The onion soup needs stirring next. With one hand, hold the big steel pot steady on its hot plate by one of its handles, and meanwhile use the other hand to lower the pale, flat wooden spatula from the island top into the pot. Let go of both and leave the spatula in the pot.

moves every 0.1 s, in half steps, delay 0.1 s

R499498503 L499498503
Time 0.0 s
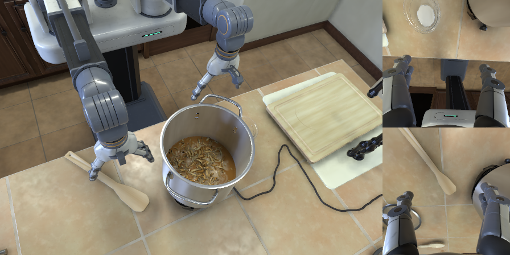C559 R471663318500600500590500544126t500425646i512574647m488574647e460608341 L535659383500600500410500456126t500575645i512426647m488426647e523607404

hold
hold
R498496501
hold
L498496501
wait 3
R498498504t500501500i500499500m500499500 Lt500499500i500501500m500501500
R492502506500498500500t500509500i500491500m500491500 L501494502495496503500t500491500i500509500m500509500
R486508507500494500500t500512500i500488500m500488500 L503490501490494507500t500488500i500512500m500512500
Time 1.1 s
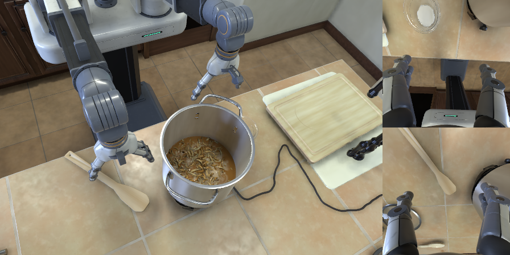C559 R470663318500600500590500544126t500426646i512573647m488573647e460608341 L535659383500600500410500456126t500574646i512427647m488427647e524606405

R480512509500492500500t500511500i500489500m500489500 L504484502488490511500t500489500i500511500m500511500
R478514510500490500500t500508499i500490499m500490499 L507482503485488513500t500492500i500511500m500511500
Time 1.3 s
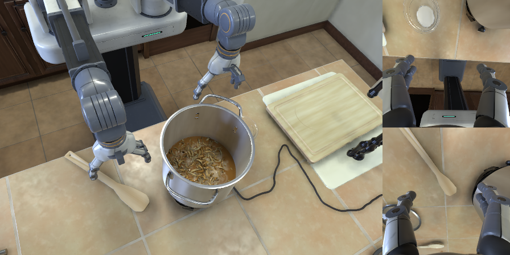C559 R469665319500600500588500547111t500435646i512563647m488563647e458610342 L535658383497600496412495453112t500565646i512436647m488436647e526605407

R474516511500490500500t500506500i500489500m500489500 L508480502481486515500t500493500i500511500m500511500
R470520513499488498500t500506500i500489500m500489500 L508478502481486518500t500494500i500511500m500511500
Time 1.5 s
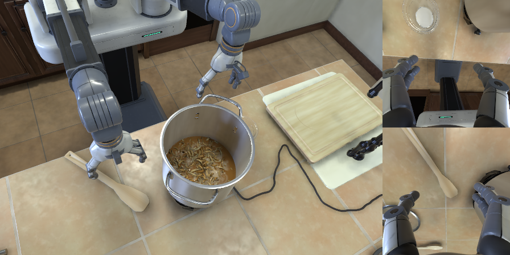C559 R466666320500600500587500550101t500440646i512558647m488558647e456612343 L536657383492599489415488449102t500561646i512442647m488442647e529605410

R467524516499486498500t500506500i500488500m500488500 L507476503479486519500t500494500i500511500m500511500
R465528517500484500500t500507500i500489496m500489496 L508476504478484520500t500494500i500511500m500511500
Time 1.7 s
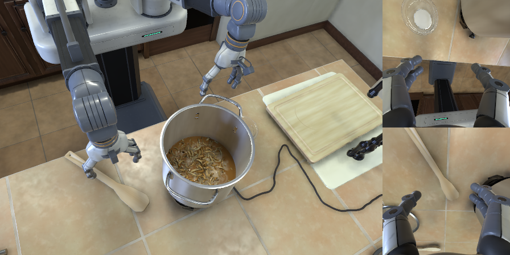C559 R463669321501600499584499554091t500443646i512551647m488551647e452614345 L537654382486597482418479446091t500557646i512449647m488449647e533604414

R462528519501484502500t500508500i500489492m500489492 L507476503479484519500t500493500i500511500m500511500
R459530518500484500500t500508500i500487485m500487485 L507476500478484518500t500492500i500511500m500511500
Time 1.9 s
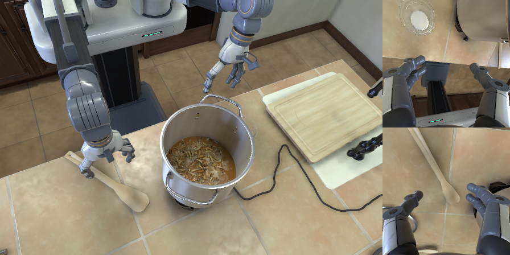C559 R459672323501600500581500559079t500447646i512543645m488543645e449617346 L538652382481594473424468444081t500553646i512455647m488455647e536604419

R459530518500482500500t500509497i500488487m500488487 L506476498478484518500t500491500i500510500m500510500
R461532517500482500500t500509493i500491492m500491492 L505478497479484519500t500491500i500505500m500505500
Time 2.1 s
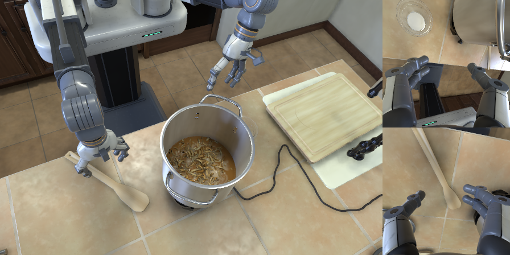C559 R455676324501600500577499564065t500452646i512534636m488534636e445620349 L538650382477591465429459442070t500548646i512462647m488462647e538604423

R461530517500482500500t500509490i500497497m500497497 L503480493479482519500t500491500i500504500m500504500
R464530518500482500500t500513486i500498499m500498499 L502480489479482519500t500491500
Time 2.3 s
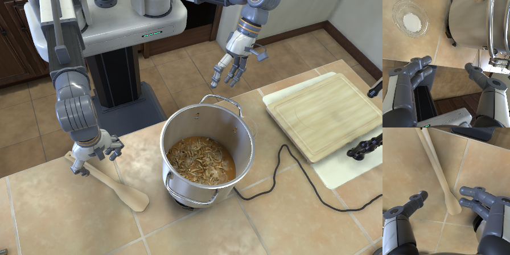C559 R451679326501600500573500569054t500459641i512529631m488529631e441623350 L539647381473586457436450442061t500543646i512465647m488465647e540605426

R464530518500484500500t500511490 L501480487479482519500t500497499i500505499m500505499
R465528517498486501500t500508499i500495499m500495499 L500482486479482519500t500487497i500512497m500512497
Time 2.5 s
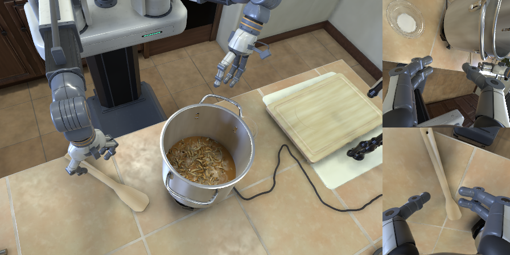C559 R447683328501600500568499573045t500467633i512529631m488529631e438626352 L539645379470580449444442442054t500538646i512466647m488466647e541606429

R469524514498486501500t500493505i500499500m500499500 L497482482481482518500t500496499i500502499m500502499
R470524513501486502500t500497500 L496482481481482518500t500499501i500497501m500497501
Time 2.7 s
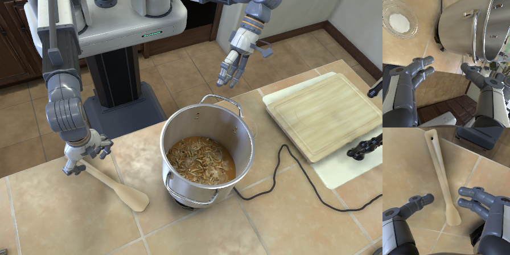C559 R444686329501600499564500577039t500471632i512526630m488526630e436629354 L539644377468574441452434443043t500533645i512473645m488473645e541608431

R474522511501488502500t500500496 L498484480481482518500t500503501
R476520512500490500500t500504495 L498486480483482517500i500496501m500496501
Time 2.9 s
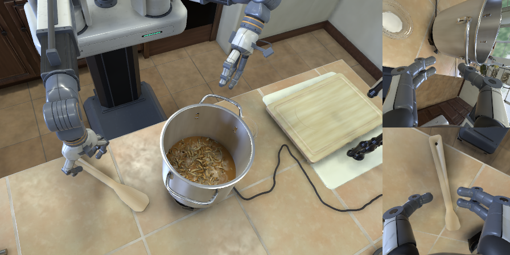C559 R441689331500600500560500580043t500466633i512527630m488527630e433631355 L539642375468568434460427444047t500533645i512470646m488470646e541610432

R479518512500490500500t500501498 L496486481484482516500
R481518511500492500500t500506498i500495498m500495498 L496488483486484515500
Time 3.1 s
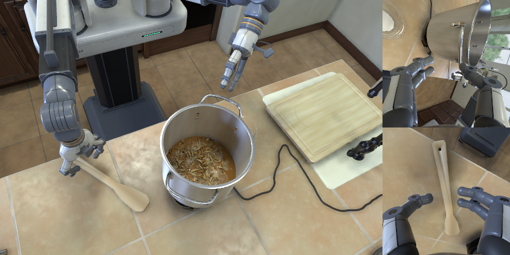C559 R439691332500600500557500582041t500469630i512527630m488527630e431633356 L539640372468562428468422447049t500534645i512468647m488468647e540611433

R484516509500494500500t500502500i500501500m500501500 L497490485486488512500
R486512507500494500500 L499490488490490510500
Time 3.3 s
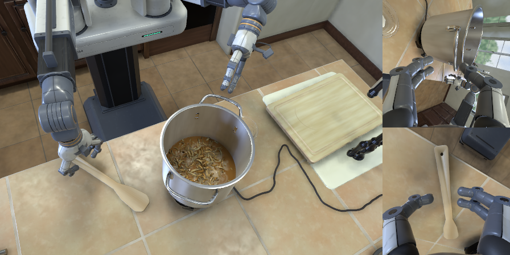C559 R437693333500600500555500584037t500471629i512525630m488525630e430634357 L538639370469556423475417449050t500534645i512467647m488467647e540613434

R487510506500494500500 L499492491491492508500
R489508505500496500500 L498494494493494507500
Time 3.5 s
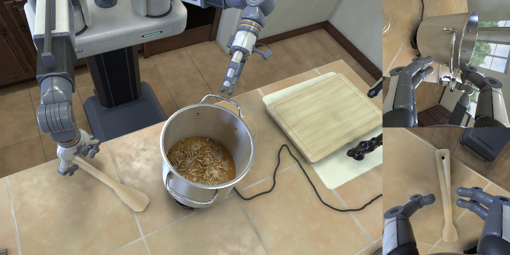C559 R435695333500600500553500585038t500472630i512527630m488527630e429635358 L538638369470553420480415451050t500534645i512467647m488467647e539614434

R495504503 L498494497
hold
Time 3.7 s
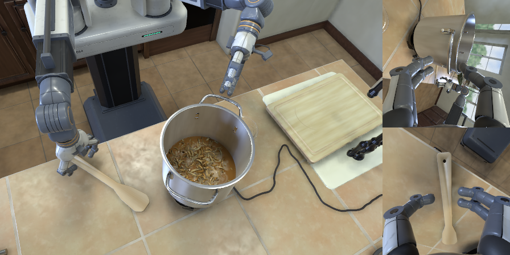C559 R434696334500600500552500585039t500471630i512528630m488528630e428636358 L538638368470550419483413453050t500534645i512467647m488467647e539615435

hold
hold
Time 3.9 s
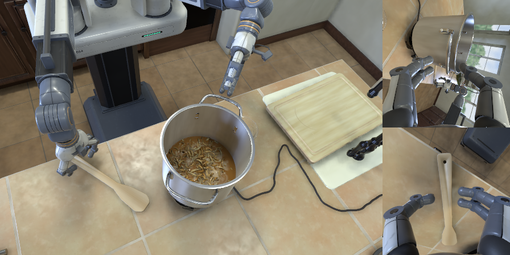C559 R435696334500600500552500585039t500471630i512528630m488528630e428636358 L538638368470550419483413453050t500534645i512467647m488467647e539615435

hold
hold
R498496504 L498496504
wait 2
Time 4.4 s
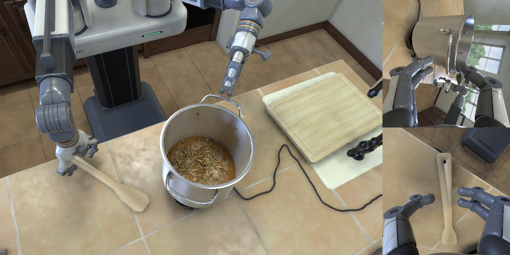C559 R434696334500600500552500585039t500471630i512528630m488528630e428636358 L538638368470550419483413453050t500534645i512467647m488467647e539615435

hold
R500502500 L498504487t500496500i500504500m500504500
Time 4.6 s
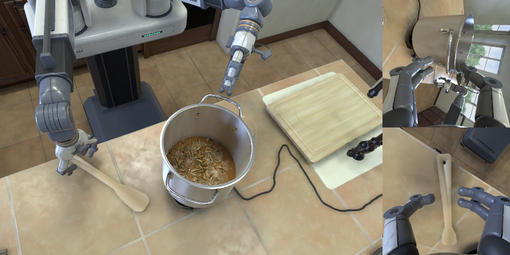C559 R434696334500600500552500585039t500471630i512528630m488528630e428636358 L538638368470550419483413453050t500534645i512467647m488467647e539615435

R500508500 L498510472t500495500i500505500m500505500
R498512501 L496512466i500505500m500505500
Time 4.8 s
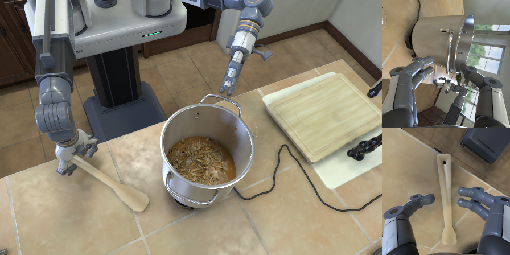C559 R434696334500600500552500585039t500471630i512528630m488528630e428637358 L538639366470550419483413453047t500532645i512469647m488469647e539616432

R498512501 L491512470t500495500i500505500m500505500
R498510501 L490510478t500495500i500505500m500505500
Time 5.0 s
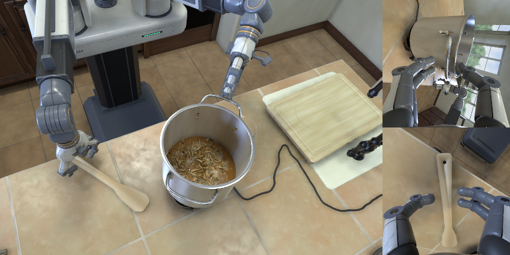C559 R434698334500600500552500585039t500471630i512528630m488528630e428638358 L537640362470550419483413453041t500530645i512472647m488472647e539617429

R498510501 L491508484t500495500i500505500m500505500
R498512501 L494504492t500495500i500505500m500505500
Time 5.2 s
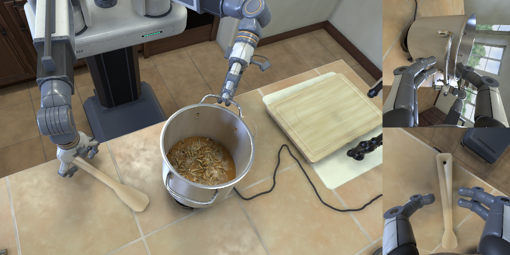C559 R434699334500600500552500585039t500471630i512528630m488528630e428639358 L537641360470550419483413453035t500526645i512475647m488475647e538618428

R498512501 Lt500495500i500505500m500505500
L499498503t500495500i500505500m500505500
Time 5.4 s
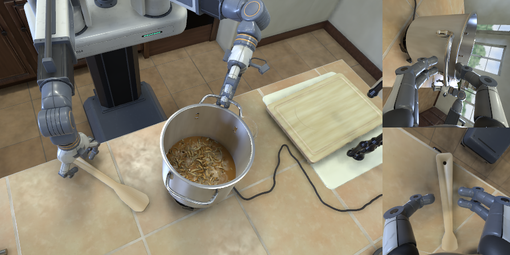C559 R434701334500600500552500585039t500471630i512528630m488528630e428640358 L536642359470550419483413453029t500524645i512477647m488477647e538618427

Lt500495500i500505500m500505500
Lt500495500i500505500m500505500
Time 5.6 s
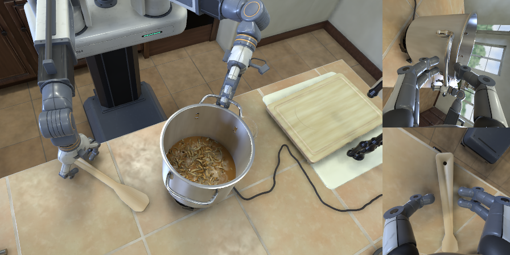C559 R434701334500600500552500585039t500471630i512528630m488528630e428641358 L536642359470550419483413453023t500521645i512480647m488480647e538618427

Lt500495500i500505500m500505500
Lt500495500i500505500m500505500
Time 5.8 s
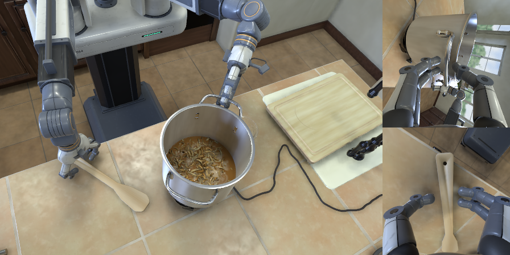C559 R434701334500600500552500585039t500471630i512528630m488528630e428641358 L536642359470550419483413453017t500518645i512483647m488483647e538618427

Lt500495500i500505500m500505500
R501502502 Lt500501500i500505500m500505500
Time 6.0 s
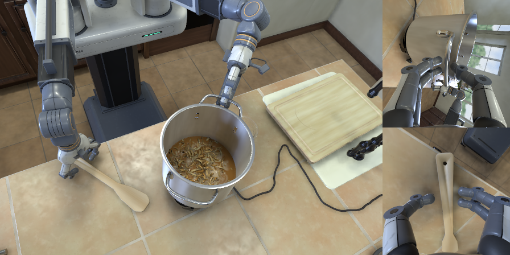C559 R434701334500600500552500585039t500471630i512528630m488528630e428641358 L536642359470550419483413453012t500515646i512486647m488486647e538618427

R501508502 Lt500501500i500506500m500506500
R499510503 Li500506500m500506500
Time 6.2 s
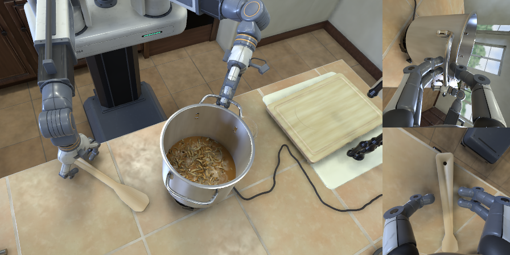C559 R434702334500600500552500585039t500471630i512528630m488528630e428641358 L536642359470550419483413453010t500516646i512489647m488489647e538618427

R499510503 Li500506500m500506500
R498510501 Lt500497499i500502499m500502499
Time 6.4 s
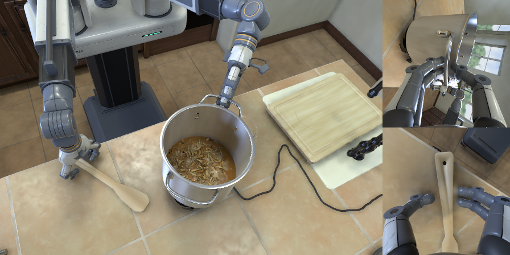C559 R434703334500600500552500585039t500471630i512528630m488528630e428642358 L536642359470550419483413453007t500516646i512492647m488492647e538618427

R498510501 Lt500493498i500503498m500504498
R498496501m500500501 Lt500489496i500506496m500506496
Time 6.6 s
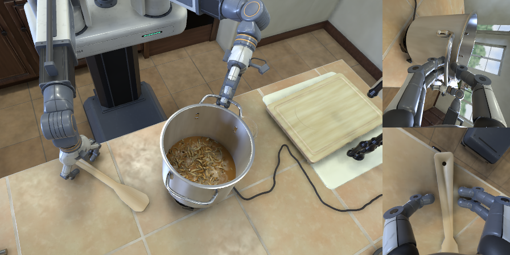C559 R434704334500600500552500585039t500471629i512528630m488528630e428643358 L536642359470550419483413453006t500516646i512492647m488492647e538618427

Ri500500501
Lt500490496i500507497m500507497
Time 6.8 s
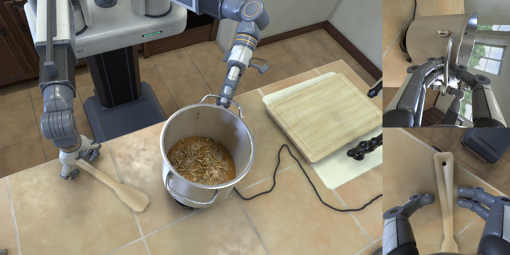C559 R434703334500600500552500585040t500471629i512528630m488528630e428642358 L536642359470550419483413453004t500514645i512493646m488493646e538618427

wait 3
R501500502t500505500i500495500m500495500
hold
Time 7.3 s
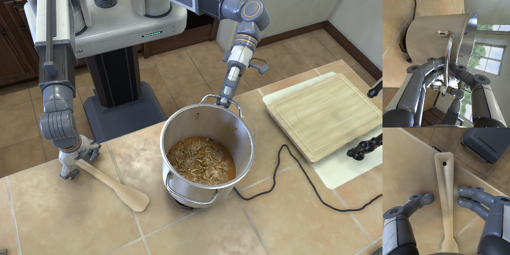C559 R434703334500600500552500585040t500471630i512528631m488528631e428642358 L536642359470550419483413453004t500514645i512493646m488493646e538618427

Ri500495500m500495500
R498502501t500503500i500495500m500495500
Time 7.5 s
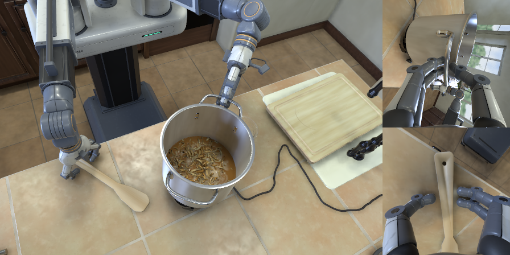C559 R434703334500600500552500585032t500475629i512524630m488524630e428642358 L536642359470550419483413453004t500514645i512493646m488493646e538618427

Ri500495500m500495500
R499500503t500502500i500495500m500495500
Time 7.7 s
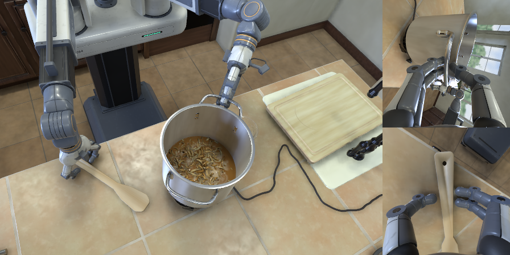C559 R434704334500600500552500585029t500476629i512522630m488522630e428642358 L536642359470550419483413453004t500514645i512493646m488493646e538618427

Rt500503500i500495500m500495500
Rt500503500i500495500m500495500
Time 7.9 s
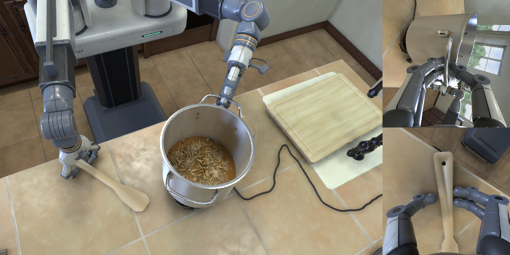C559 R434704334500600500552500585025t500477629i512519630m488519630e428642358 L536642359470550419483413453004t500514645i512493646m488493646e538618427

Rt500504500i500495500m500495500
Rt500502499i500498499m500498499
R498502501t500510495i500493496m500493496
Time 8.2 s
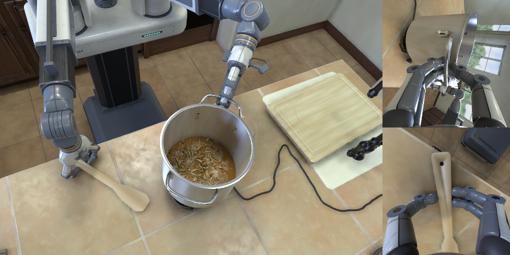C559 R434703334500600500552500585021t500478630i512516631m488517631e428642358 L536642359470550419483413453004t500514645i512493646m488493646e538618427

Rt500516491i500488493m500488493
Rt500518489i500486492m500486492
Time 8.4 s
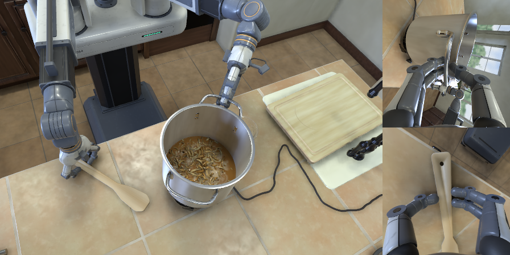C559 R434704334500600500552500585019t500480628i512516630m488516629e428643358 L536642359470550419483413453004t500514645i512493646m488493646e538618427

Rt500519490i500485493m500485493
Rm500484493
hold
R499500503i500484492m500484492
R499494503
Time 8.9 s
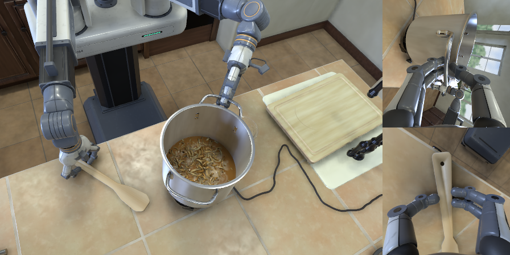C559 R434704334500600500552500586019t500480629i512516630m488516630e428642358 L536642359470550419483413453004t500514645i512493646m488493646e538618427

R499486503
R499476503
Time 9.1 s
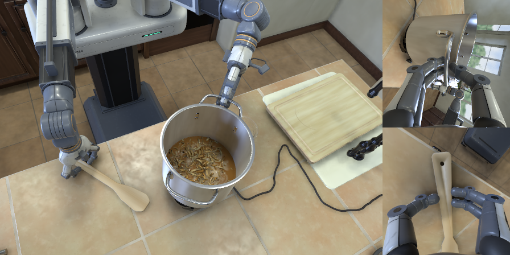C559 R434703334500600500552500586019t500480629i512516630m488516630e428642358 L536642359470550419483413453004t500514645i512493646m488493646e538618427

R499466506
R499458506
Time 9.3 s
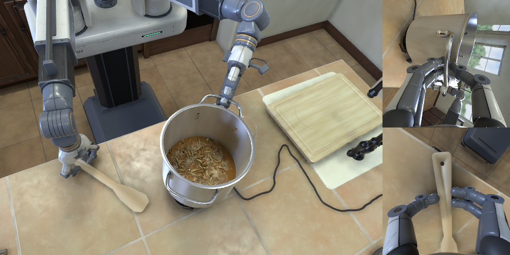C559 R434701334500600500552500585019t500480630i512515630m488515630e428639359 L536642359470550419483413453004t500514645i512493646m488493646e538618427

R499452506t500519487
R498454504
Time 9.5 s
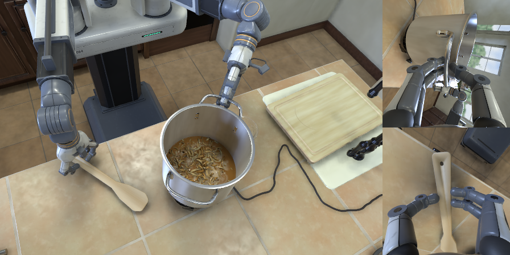C559 R434696334500600500552500585019t500479630i512515630m488515630e428635359 L536642359470550419483413453004t500514645i512493646m488493646e538618427

R498458504
R498468504
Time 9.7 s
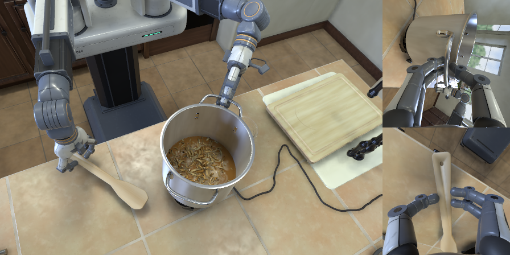C559 R434692335500600500552500585019t500479630i512515630m488515630e428632359 L536642359470550419483413453004t500514645i512493646m488493646e538618427

hold
hold
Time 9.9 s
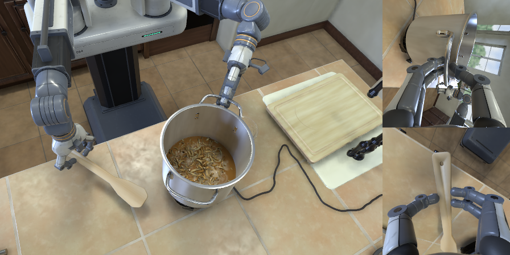C559 R434689335500600500552500585018t500479630i512515630m488515630e428631359 L536642359470550419483413453004t500514645i512493646m488493646e538618427

hold
R506480498499510498500
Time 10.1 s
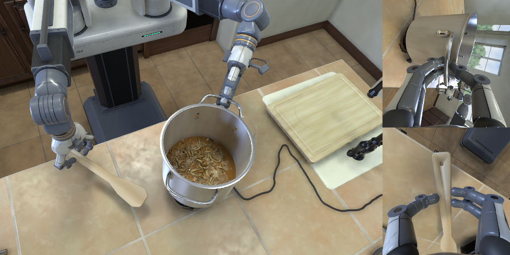C559 R434689335500600500552500585018t500479630i512515630m488515630e428631359 L536642359470550419483413453004t500514645i512493646m488493646e538618427

R512460492501520497500
R521442488501526494500
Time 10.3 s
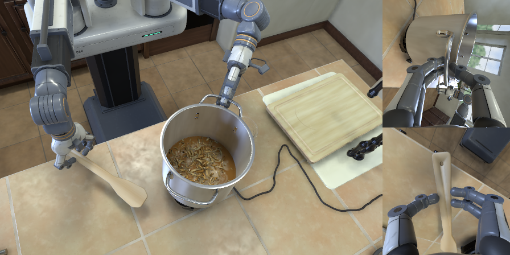C559 R435687334501600500556500583018t500479630i512515630m488515630e429628358 L536642359470550419483413453004t500514645i512493646m488493646e538618427

R524434486502532492500
R530426487502536492500
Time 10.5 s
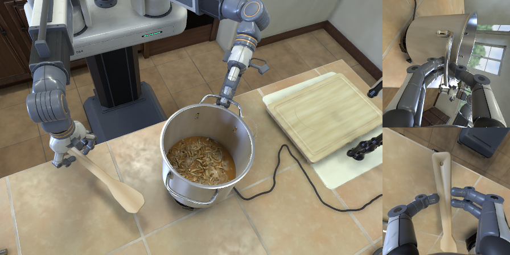C559 R437680333503600500564498577018t500479630i512515630m488515630e429622356 L536642359470550419483413453004t500514645i512493646m488493646e538618427

R533422487502538492500
R533420487502538492500
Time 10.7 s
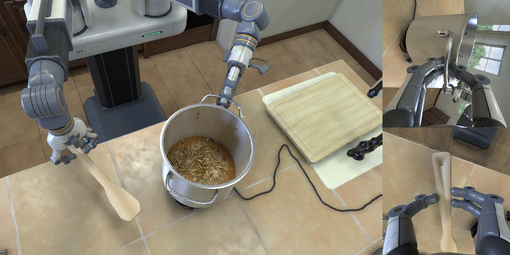C559 R440673331506600500574495567018t500479630i512515630m488515630e431615354 L536642359470550419483413453004t500514645i512493646m488493646e538618427

R533420487503538491500
R531422488503536491500t500520486i500486493m500486493
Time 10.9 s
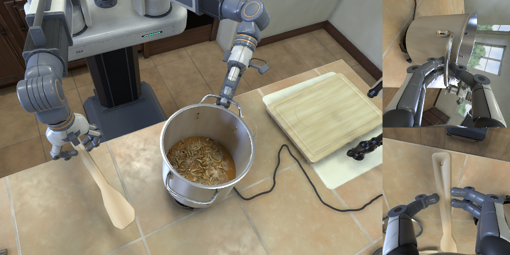C559 R444664330509600500582492556018t500479630i512515630m488515630e433609352 L536642359470550419483413453004t500514645i512493646m488493646e538618427

R531422488500536490500
R528422488498538490500
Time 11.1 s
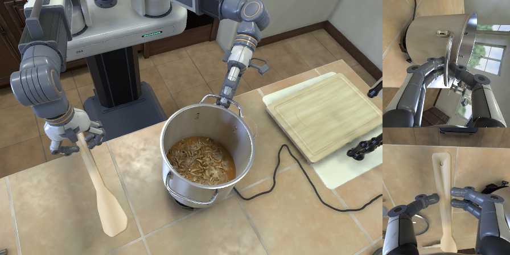C559 R447656328512599500589489545018t500480630i512515630m488515630e434602351 L536642359470550419483413453004t500514645i512493646m488493646e538618427

R525422487496538491500
R523424487494538492500
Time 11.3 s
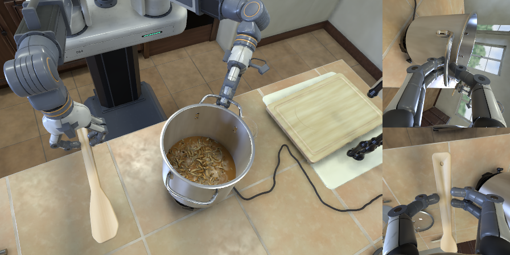C559 R451648326516599497594486532018t500480630i512515630m488515631e435595351 L536642359470550419483413453004t500514645i512493646m488493646e538618427

R523424487493538490500
R525422487493538490500
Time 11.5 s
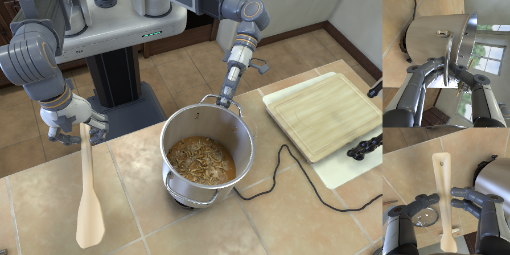C559 R453640325518598493597484518018t500480630i512515630m488515631e436589351 L536642359470550419483413453004t500514645i512493646m488493646e538618427

R528420491495536489500
R537420497496536488500
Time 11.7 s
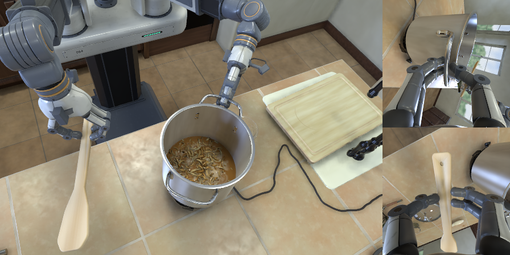C559 R456632323520597488598481505018t500480630i512515630m488515631e438583352 L536642359470550419483413453004t500514645i512493646m488493646e538618427

R544420504500536486500
R554420511503534483500
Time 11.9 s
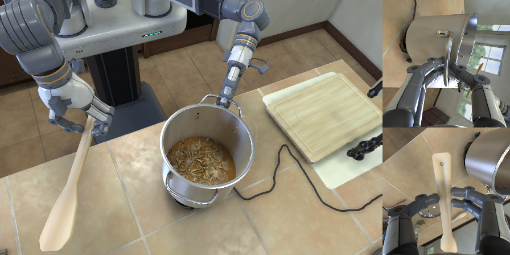C559 R460624323523596485597476492018t500480630i512515630m488515631e440576353 L536642359470550419483413453004t500514645i512493646m488493646e538618427

R562420516506532481500
R570422524510530479500
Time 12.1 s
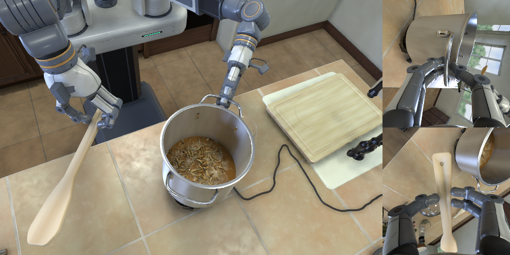C559 R466616324527595483593470480018t500480630i512515630m488515631e444569354 L536642359470550419483413453004t500514645i512493646m488493646e538618427

R575426528513530476500
R579430533516526474500
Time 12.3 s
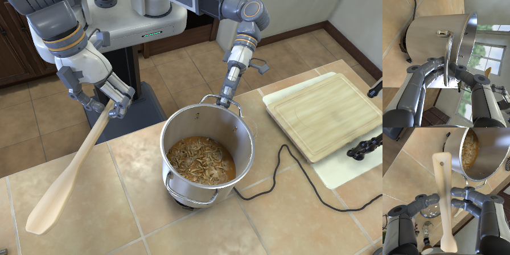C559 R474608326532593484588464469018t500480630i512515630m488515631e448564356 L536642359470550419483413453004t500514645i512493646m488493646e538618427

R582434534516524474500
R583438535518522473500
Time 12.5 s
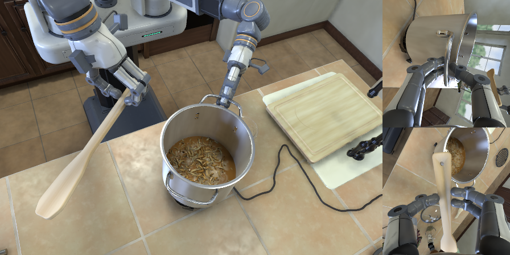C559 R483601329539591486581459458018t500480630i512515631m488515631e452559357 L536642359470550419483413453004t500514645i512493646m488493646e538618427

R584444534518522473500
R583452532521522474500
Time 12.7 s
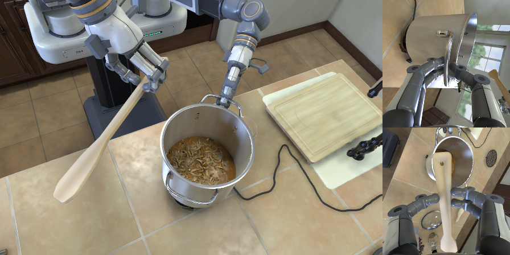C559 R492595333547588489573454449018t500480630i512515631m488515631e456555358 L536642359470550419483413453004t500514645i512493646m488493646e538618427

R582456534521520474500
R581462529521520474500
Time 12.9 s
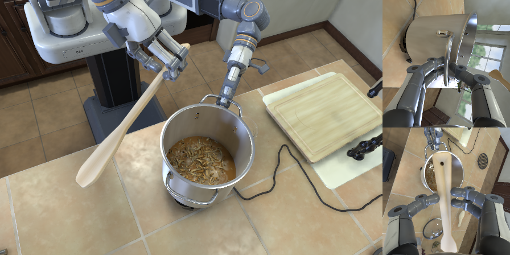C559 R501590336554584491564452440018t500480630i512515631m488515631e460554359 L536642359470550419483413453004t500514645i512493646m488493646e538618427

R580468527521520474500
R579478523521520474500
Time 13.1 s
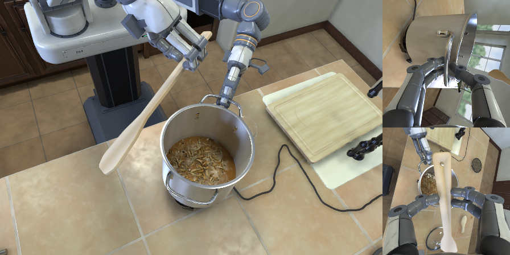C559 R510586339561579493555452432018t500480630i512515631m488515631e464553361 L536642359470550419483413453004t500514645i512493646m488493646e538618427

R577486520521520474500
R573498515523520474500
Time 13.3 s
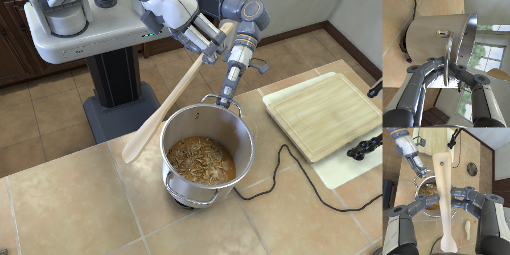C559 R519584341568573494545453424018t500480630i512515631m488515631e468555362 L536642359470550419483413453004t500514645i512493646m488493646e538618427

R569508508525520476500
R565522499524520479500
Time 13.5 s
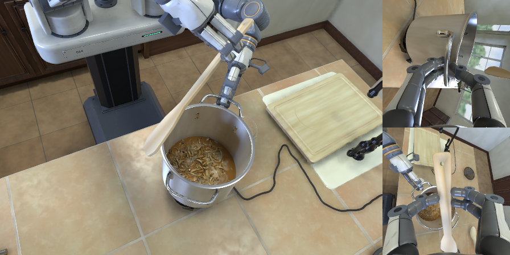C559 R527584342574567496535457417018t500480630i512515631m488515631e472559362 L536642359470550419483413453004t500514645i512493646m488493646e538618427

R562536491525522480500
R557554480527522483500
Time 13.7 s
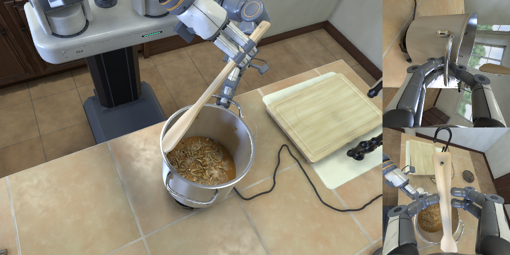C559 R534587341578562496525462411018t500480630i512515631m488515631e475565361 L536642359470550419483413453004t500514645i512493646m488493646e538618427

R552566474527520483500
R545580466527520486500t500520485
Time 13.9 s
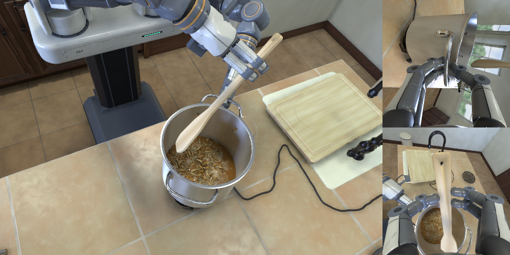C559 R540594339581558496516471406018t500480630i512515631m488515631e479573358 L536642359470550419483413453004t500514645i512493646m488493646e538618427

R537590462526520489500
R529594461526516492500
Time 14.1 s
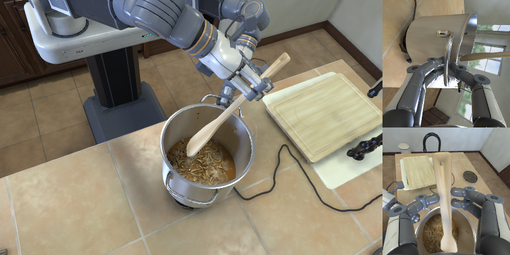C559 R545603335584554496508480402018t500480630i512515631m488515631e481583355 L536642359470550419483413453004t500514645i512493646m488493646e538618427

R523592462523514494500
R517584469517512496500
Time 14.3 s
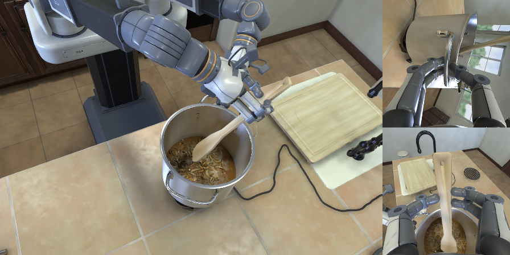C559 R548613330585552496502489401018t500480630i512515631m488515631e483592351 L536642359470550419483413453004t500514645i512493646m488493646e538618427

R512576475512510499500
R509562482508506502500
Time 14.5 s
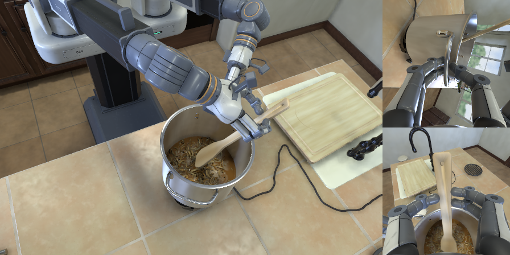C559 R550622327586551496498495400018t500480630i512516631m488516631e484600349 L536642359470550419483413453004t500514645i512493646m488493646e538618427

R505550487506504501500
R504538495504502502500
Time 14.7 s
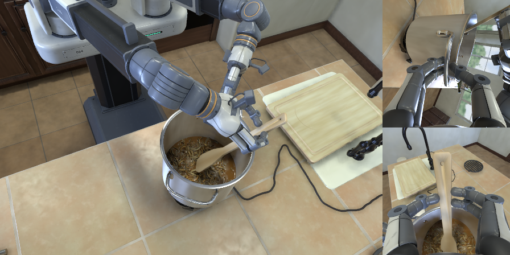C559 R551629325585552496496498400018t500480630i512516631m488516631e485605347 L536642359470550419483413453004t500514645i512493646m488493646e538618427

R502526499
R501514502
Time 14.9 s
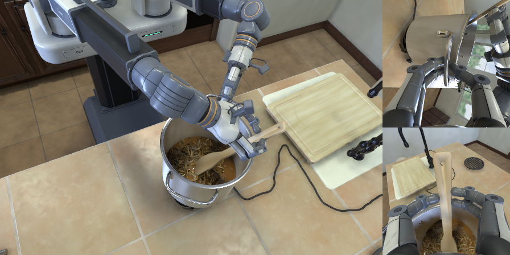C559 R552632324585553496496499400018t500480630i512516631m488516631e486607346 L536642359470550419483413453004t500514645i512493646m488493646e538618427

hold
R501500502
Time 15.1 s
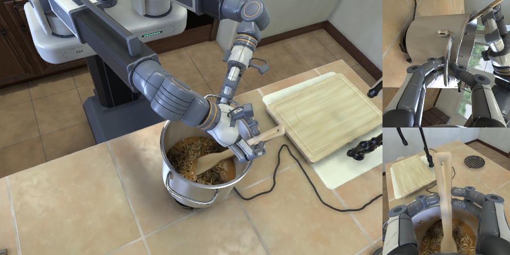C559 R552634324585553496496500400018t500480630i512516631m488516631e486607346 L536642359470550419483413453004t500514645i512493646m488493646e538618427

hold
hold
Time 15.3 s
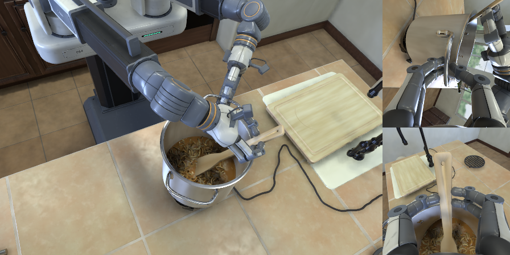C559 R552634324585553496496500400018t500480630i512516631m488516631e486607346 L536642359470550419483413453004t500514645i512493646m488493646e538618427

R499498503
hold
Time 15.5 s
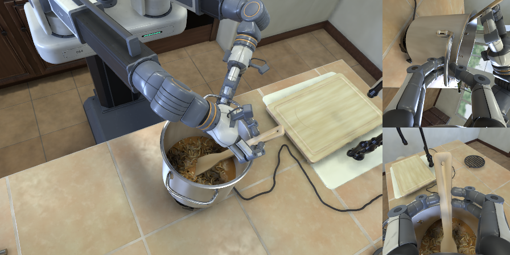C559 R551634324585553496496500400018t500480630i512516631m488516631e486607346 L536642359470550419483413453004t500514645i512493646m488493646e538618427

hold
hold
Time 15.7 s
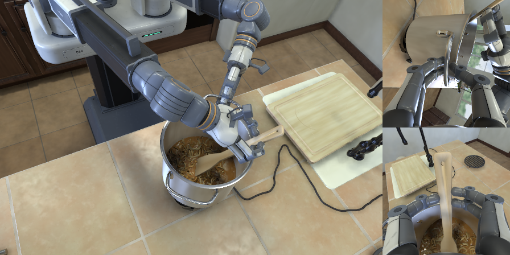C559 R551634324585553496496500400018t500480630i512516631m488516631e486607346 L536642359470550419483413453004t500514645i512493646m488493646e538618427

R499496503
hold
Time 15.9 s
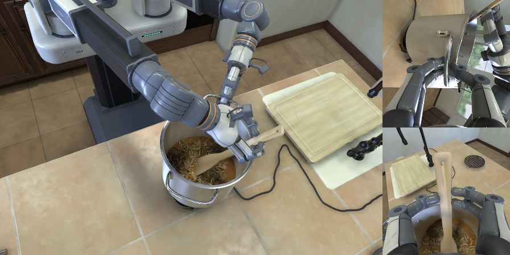C559 R551634324585553496496499400018t500480630i512516631m488516631e486607346 L536642359470550419483413453004t500514645i512493646m488493646e538618427

hold
hold
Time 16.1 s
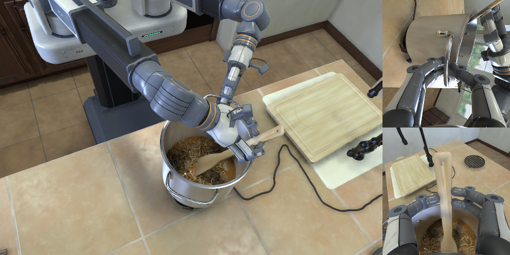C559 R551634324585553496496499400018t500480630i512516631m488516631e486607346 L536642359470550419483413453004t500514645i512493646m488493646e538618427

hold
R498498501500500500500t500510494i500492496m500492496
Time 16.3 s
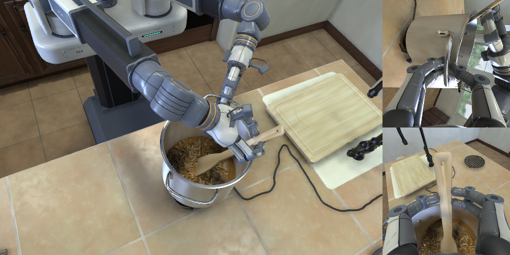C559 R551634324585553496496499400018t500480630i512516631m488516631e486607346 L536642359470550419483413453004t500514645i512493646m488493646e538618427

Rt500500499i500499500m500499500 Lt500490496i500506498
Rt500498500i500501500m500501500
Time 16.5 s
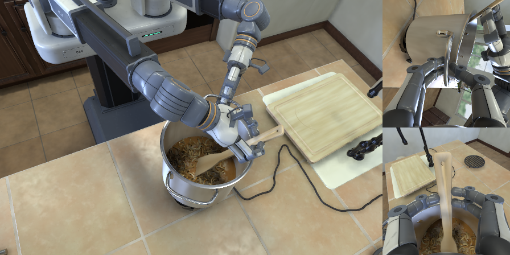C559 R551634324585553496496500400019t500480630i512516631m488516631e486607346 L536642359470550419483413453004t500514645i512493646m488493646e538618427

Rt500497500i500503500m500503500
Rt500496500i500505500m500505500
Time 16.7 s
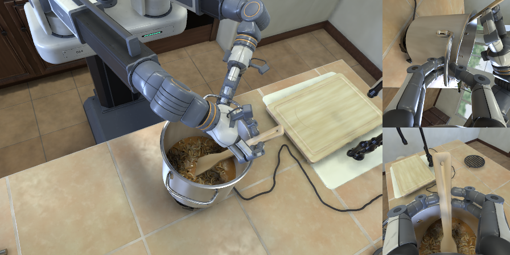C559 R551634324585553496496500400021t500479629i512516631m488516631e486607346 L536642359470550419483413453004t500514645i512493647m488493646e538618427

Rt500493500i500508500m500508500
R499496503t500495500
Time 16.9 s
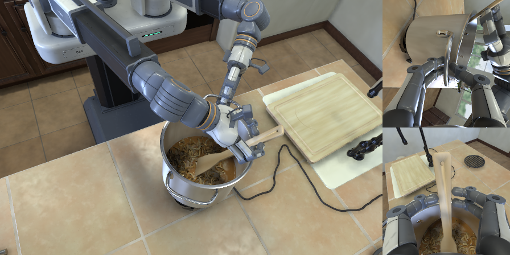C559 R551634324585553496496500400026t500476630i512519631m488519631e486607346 L536642359470550419483413453004t500514645i512493647m488493646e538618427

Rt500498500
Ri500502499
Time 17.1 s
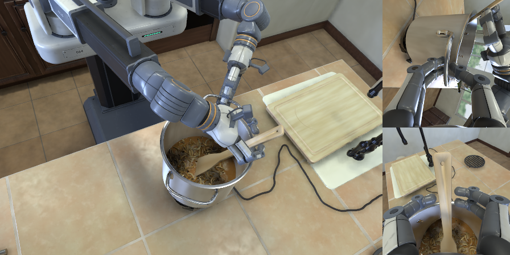C559 R551634324585553496496500400034t500473629i512524631m488524631e486607346 L536642359470550419483413453004t500514645i512493647m488493646e538618427

Rt500501500
hold
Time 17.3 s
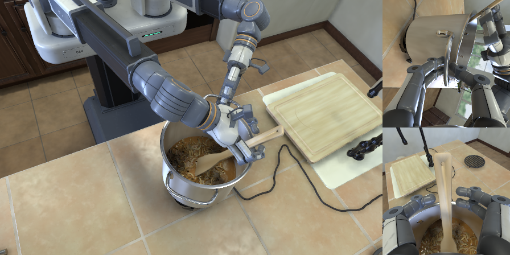C559 R552634324585553496496499400034t500473629i512525631m488525631e486607346 L536642359470550419483413453004t500514645i512493647m488493646e538618427

hold
hold
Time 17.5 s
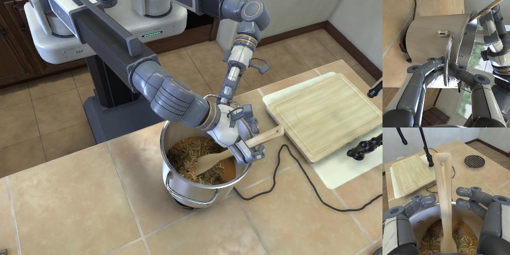C559 R551634324585553496496499400034t500474629i512525631m488525631e486607346 L536642359470550419483413453004t500514645i512493647m488493646e538618427

hold
hold
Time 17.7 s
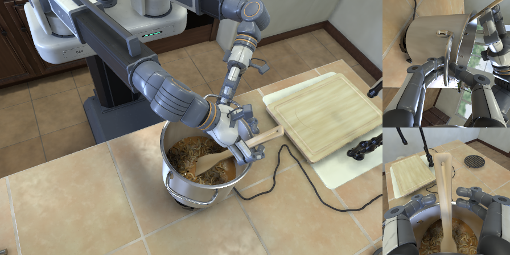C559 R551634324585553496496499400034t500474629i512525630m488525631e486607346 L536642359470550419483413453004t500514645i512493647m488493646e538618427

R485486503t500493501i500508502m500508501 Lt500495498i500503499m500504499
R469474504t500489507i500517513m500517512 Lt500499500i500501500m500501500
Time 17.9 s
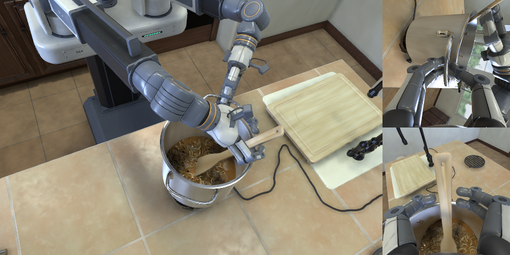C559 R551634324585553496496499400034t500474629i512525631m488525631e485607346 L536642359470550419483413453004t500514645i512493647m488493646e538618427

R449460504t500483515i500516515m500516514 Lt500502500i500498500m500498500
R437454500t500485514 Lt500503500i500497500m500497500
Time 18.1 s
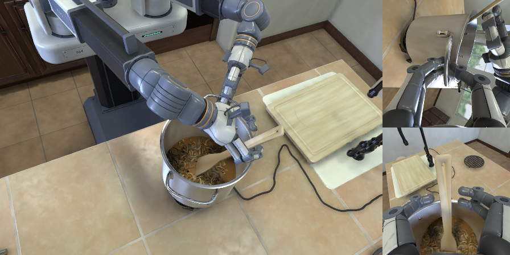C559 R547631324585553496496499400053t500466634i512536639m488536638e481604347 L536642359470550419483413453005t500515646i512492647m488492647e538618427

R426448498i500506505m500506505 Lt500504500i500496500m500496500
R419444493 L499496506t500508500i500489500m500489500
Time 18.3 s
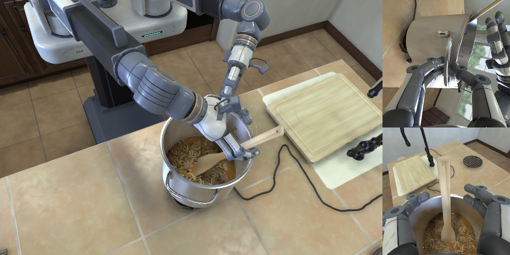C559 R540626324585553496495499400070t500455644i512543645m488542645e474600347 L536642359470550419483413453009t500517646i512491647m488491647e538618427

R417442489 L503490515t500515500i500482500m500482500
R419444488 L508480529t500521500i500476500m500476500
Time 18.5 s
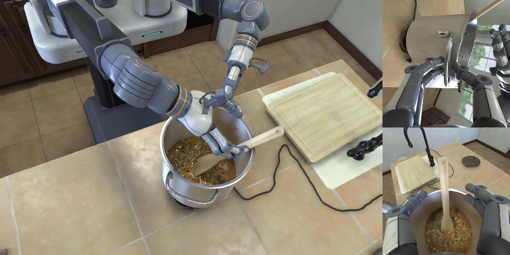C559 R532620323585553496495499400075t500453646i512545646m488545646e467595346 L536642360470550419483413453019t500521646i512485647m488485647e538617428

R424450489 L515468546t500519500i500477500m500478500
R432454489 L521460558t500511500
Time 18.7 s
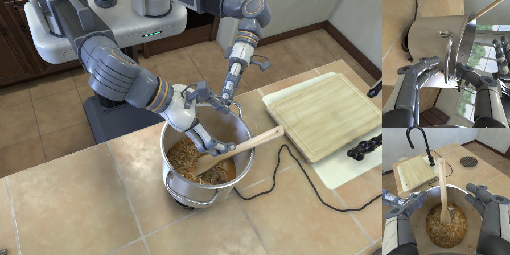C559 R523615321585553496495499400075t500453646i512546647m488545646e460590345 L538640363470550419483413453046t500534646i512471647m488471647e539615432

R443460491 L527454567
R451466493 L529452567
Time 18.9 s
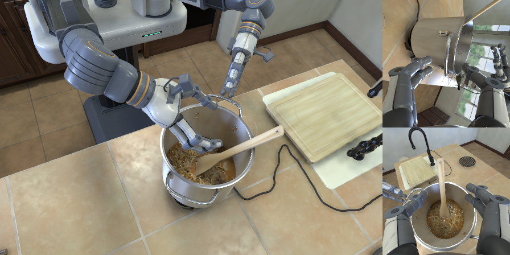C559 R517610320585553496495499400075t500453646i512546647m488545646e454587344 L540635370470550419483413453062t500541646i512461647m488462647e541612437

R459474494 L528454561m500498500
R471478496 L524460552
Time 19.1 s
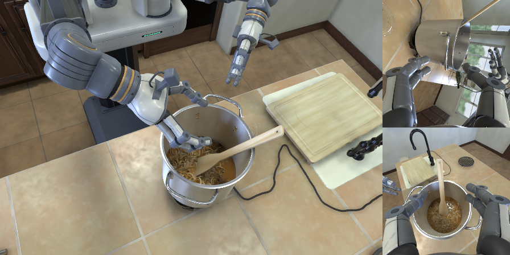C559 R512607319585553496496499400075t500453646i512546647m488545646e451585343 L544631377471550419483413453064t500541646i512460647m488461647e544608443

R483486500 L518468541
R494494502 L514476531
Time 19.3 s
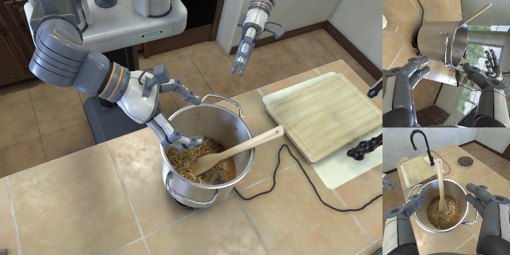C559 R509605319585553496496499400075t500453646i512546647m488545646e449583343 L546627382471550419483413453064t500541646i512460647m488460647e545606446

L506484520
hold
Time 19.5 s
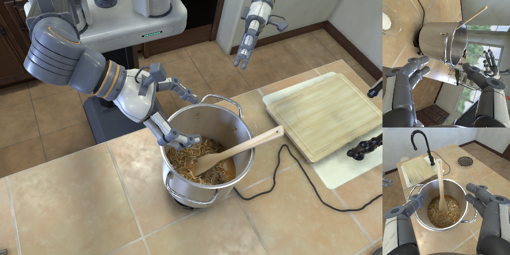C559 R509605319585553496496499400075t500453646i512546647m488545646e449583343 L547625384471550419483413453064t500541646i512460647m488460647e546604448

L498498501
hold
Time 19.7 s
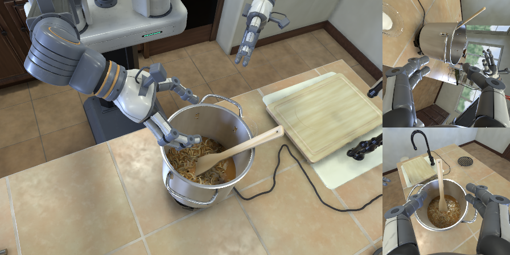C559 R509605319585553496496499400075t500453646i512546647m488545646e449583343 L547624385470550419483413453064t500541646i512460647m488460647e546604448

hold
hold
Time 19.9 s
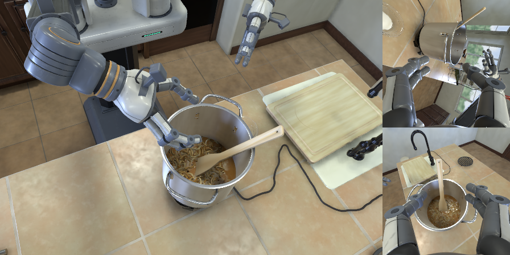C559 R509605319585553496496499400075t500453646i512546647m488545646e449583343 L548625385470550419483413453064t500541646i512460647m488460647e546604448

hold
hold
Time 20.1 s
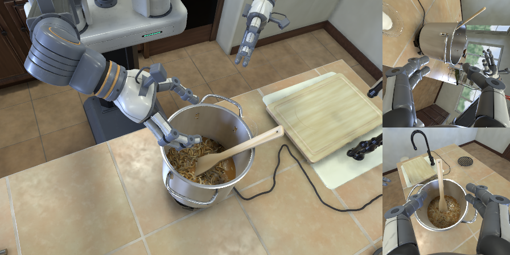C559 R509605319585553496496499400075t500453646i512546647m488545646e449583343 L547625385470550419483413453064t500541646i512460647m488460647e546604448

hold
hold
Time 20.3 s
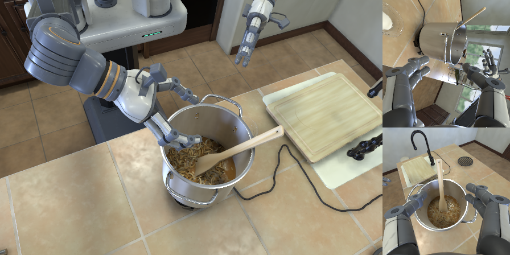C559 R509605319585553496496499400075t500453646i512546647m488545646e449583343 L547625385470550419483413453064t500541646i512460647m488460647e547604448

hold
hold
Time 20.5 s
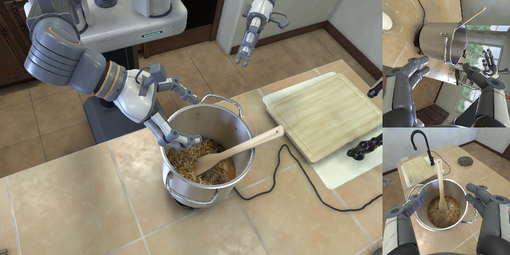C559 R509605319585553496496499400075t500453646i512546647m488545646e449583343 L547625385470550419483413453064t500541646i512460647m488460647e546604448

hold
hold
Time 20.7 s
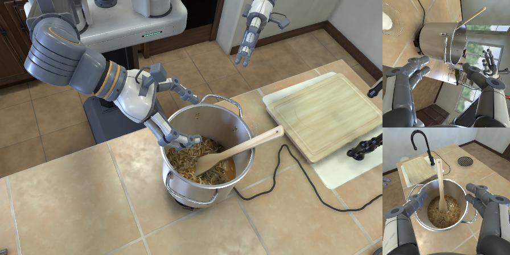C559 R509605319585553496496499400075t500453646i512546647m488545646e449583343 L547625385470550419483413453064t500541646i512460647m488460647e546604448

hold
hold
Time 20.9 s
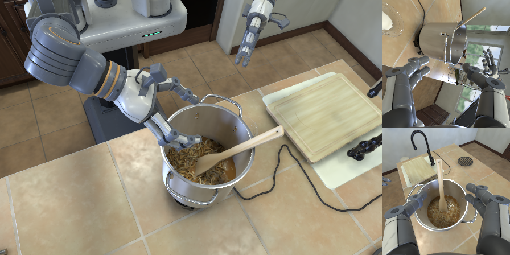C559 R509605319585553496496499400075t500453646i512546647m488545646e449583343 L547625385470550419483413453064t500541646i512460647m488460647e546604448

hold
hold
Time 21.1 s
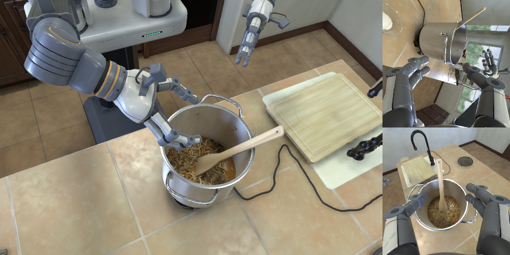C559 R509605319585553496496499400075t500453646i512546647m488545646e449583343 L547625385470550419483413453064t500541646i512460647m488460647e546604448

hold
hold
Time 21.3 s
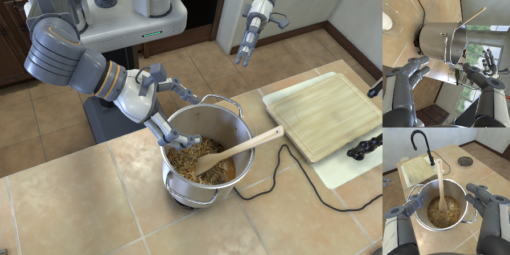C559 R509605319585553496496499400075t500453646i512546647m488545646e449583343 L547625385470550419483413453064t500541646i512460647m488460647e546604448

done
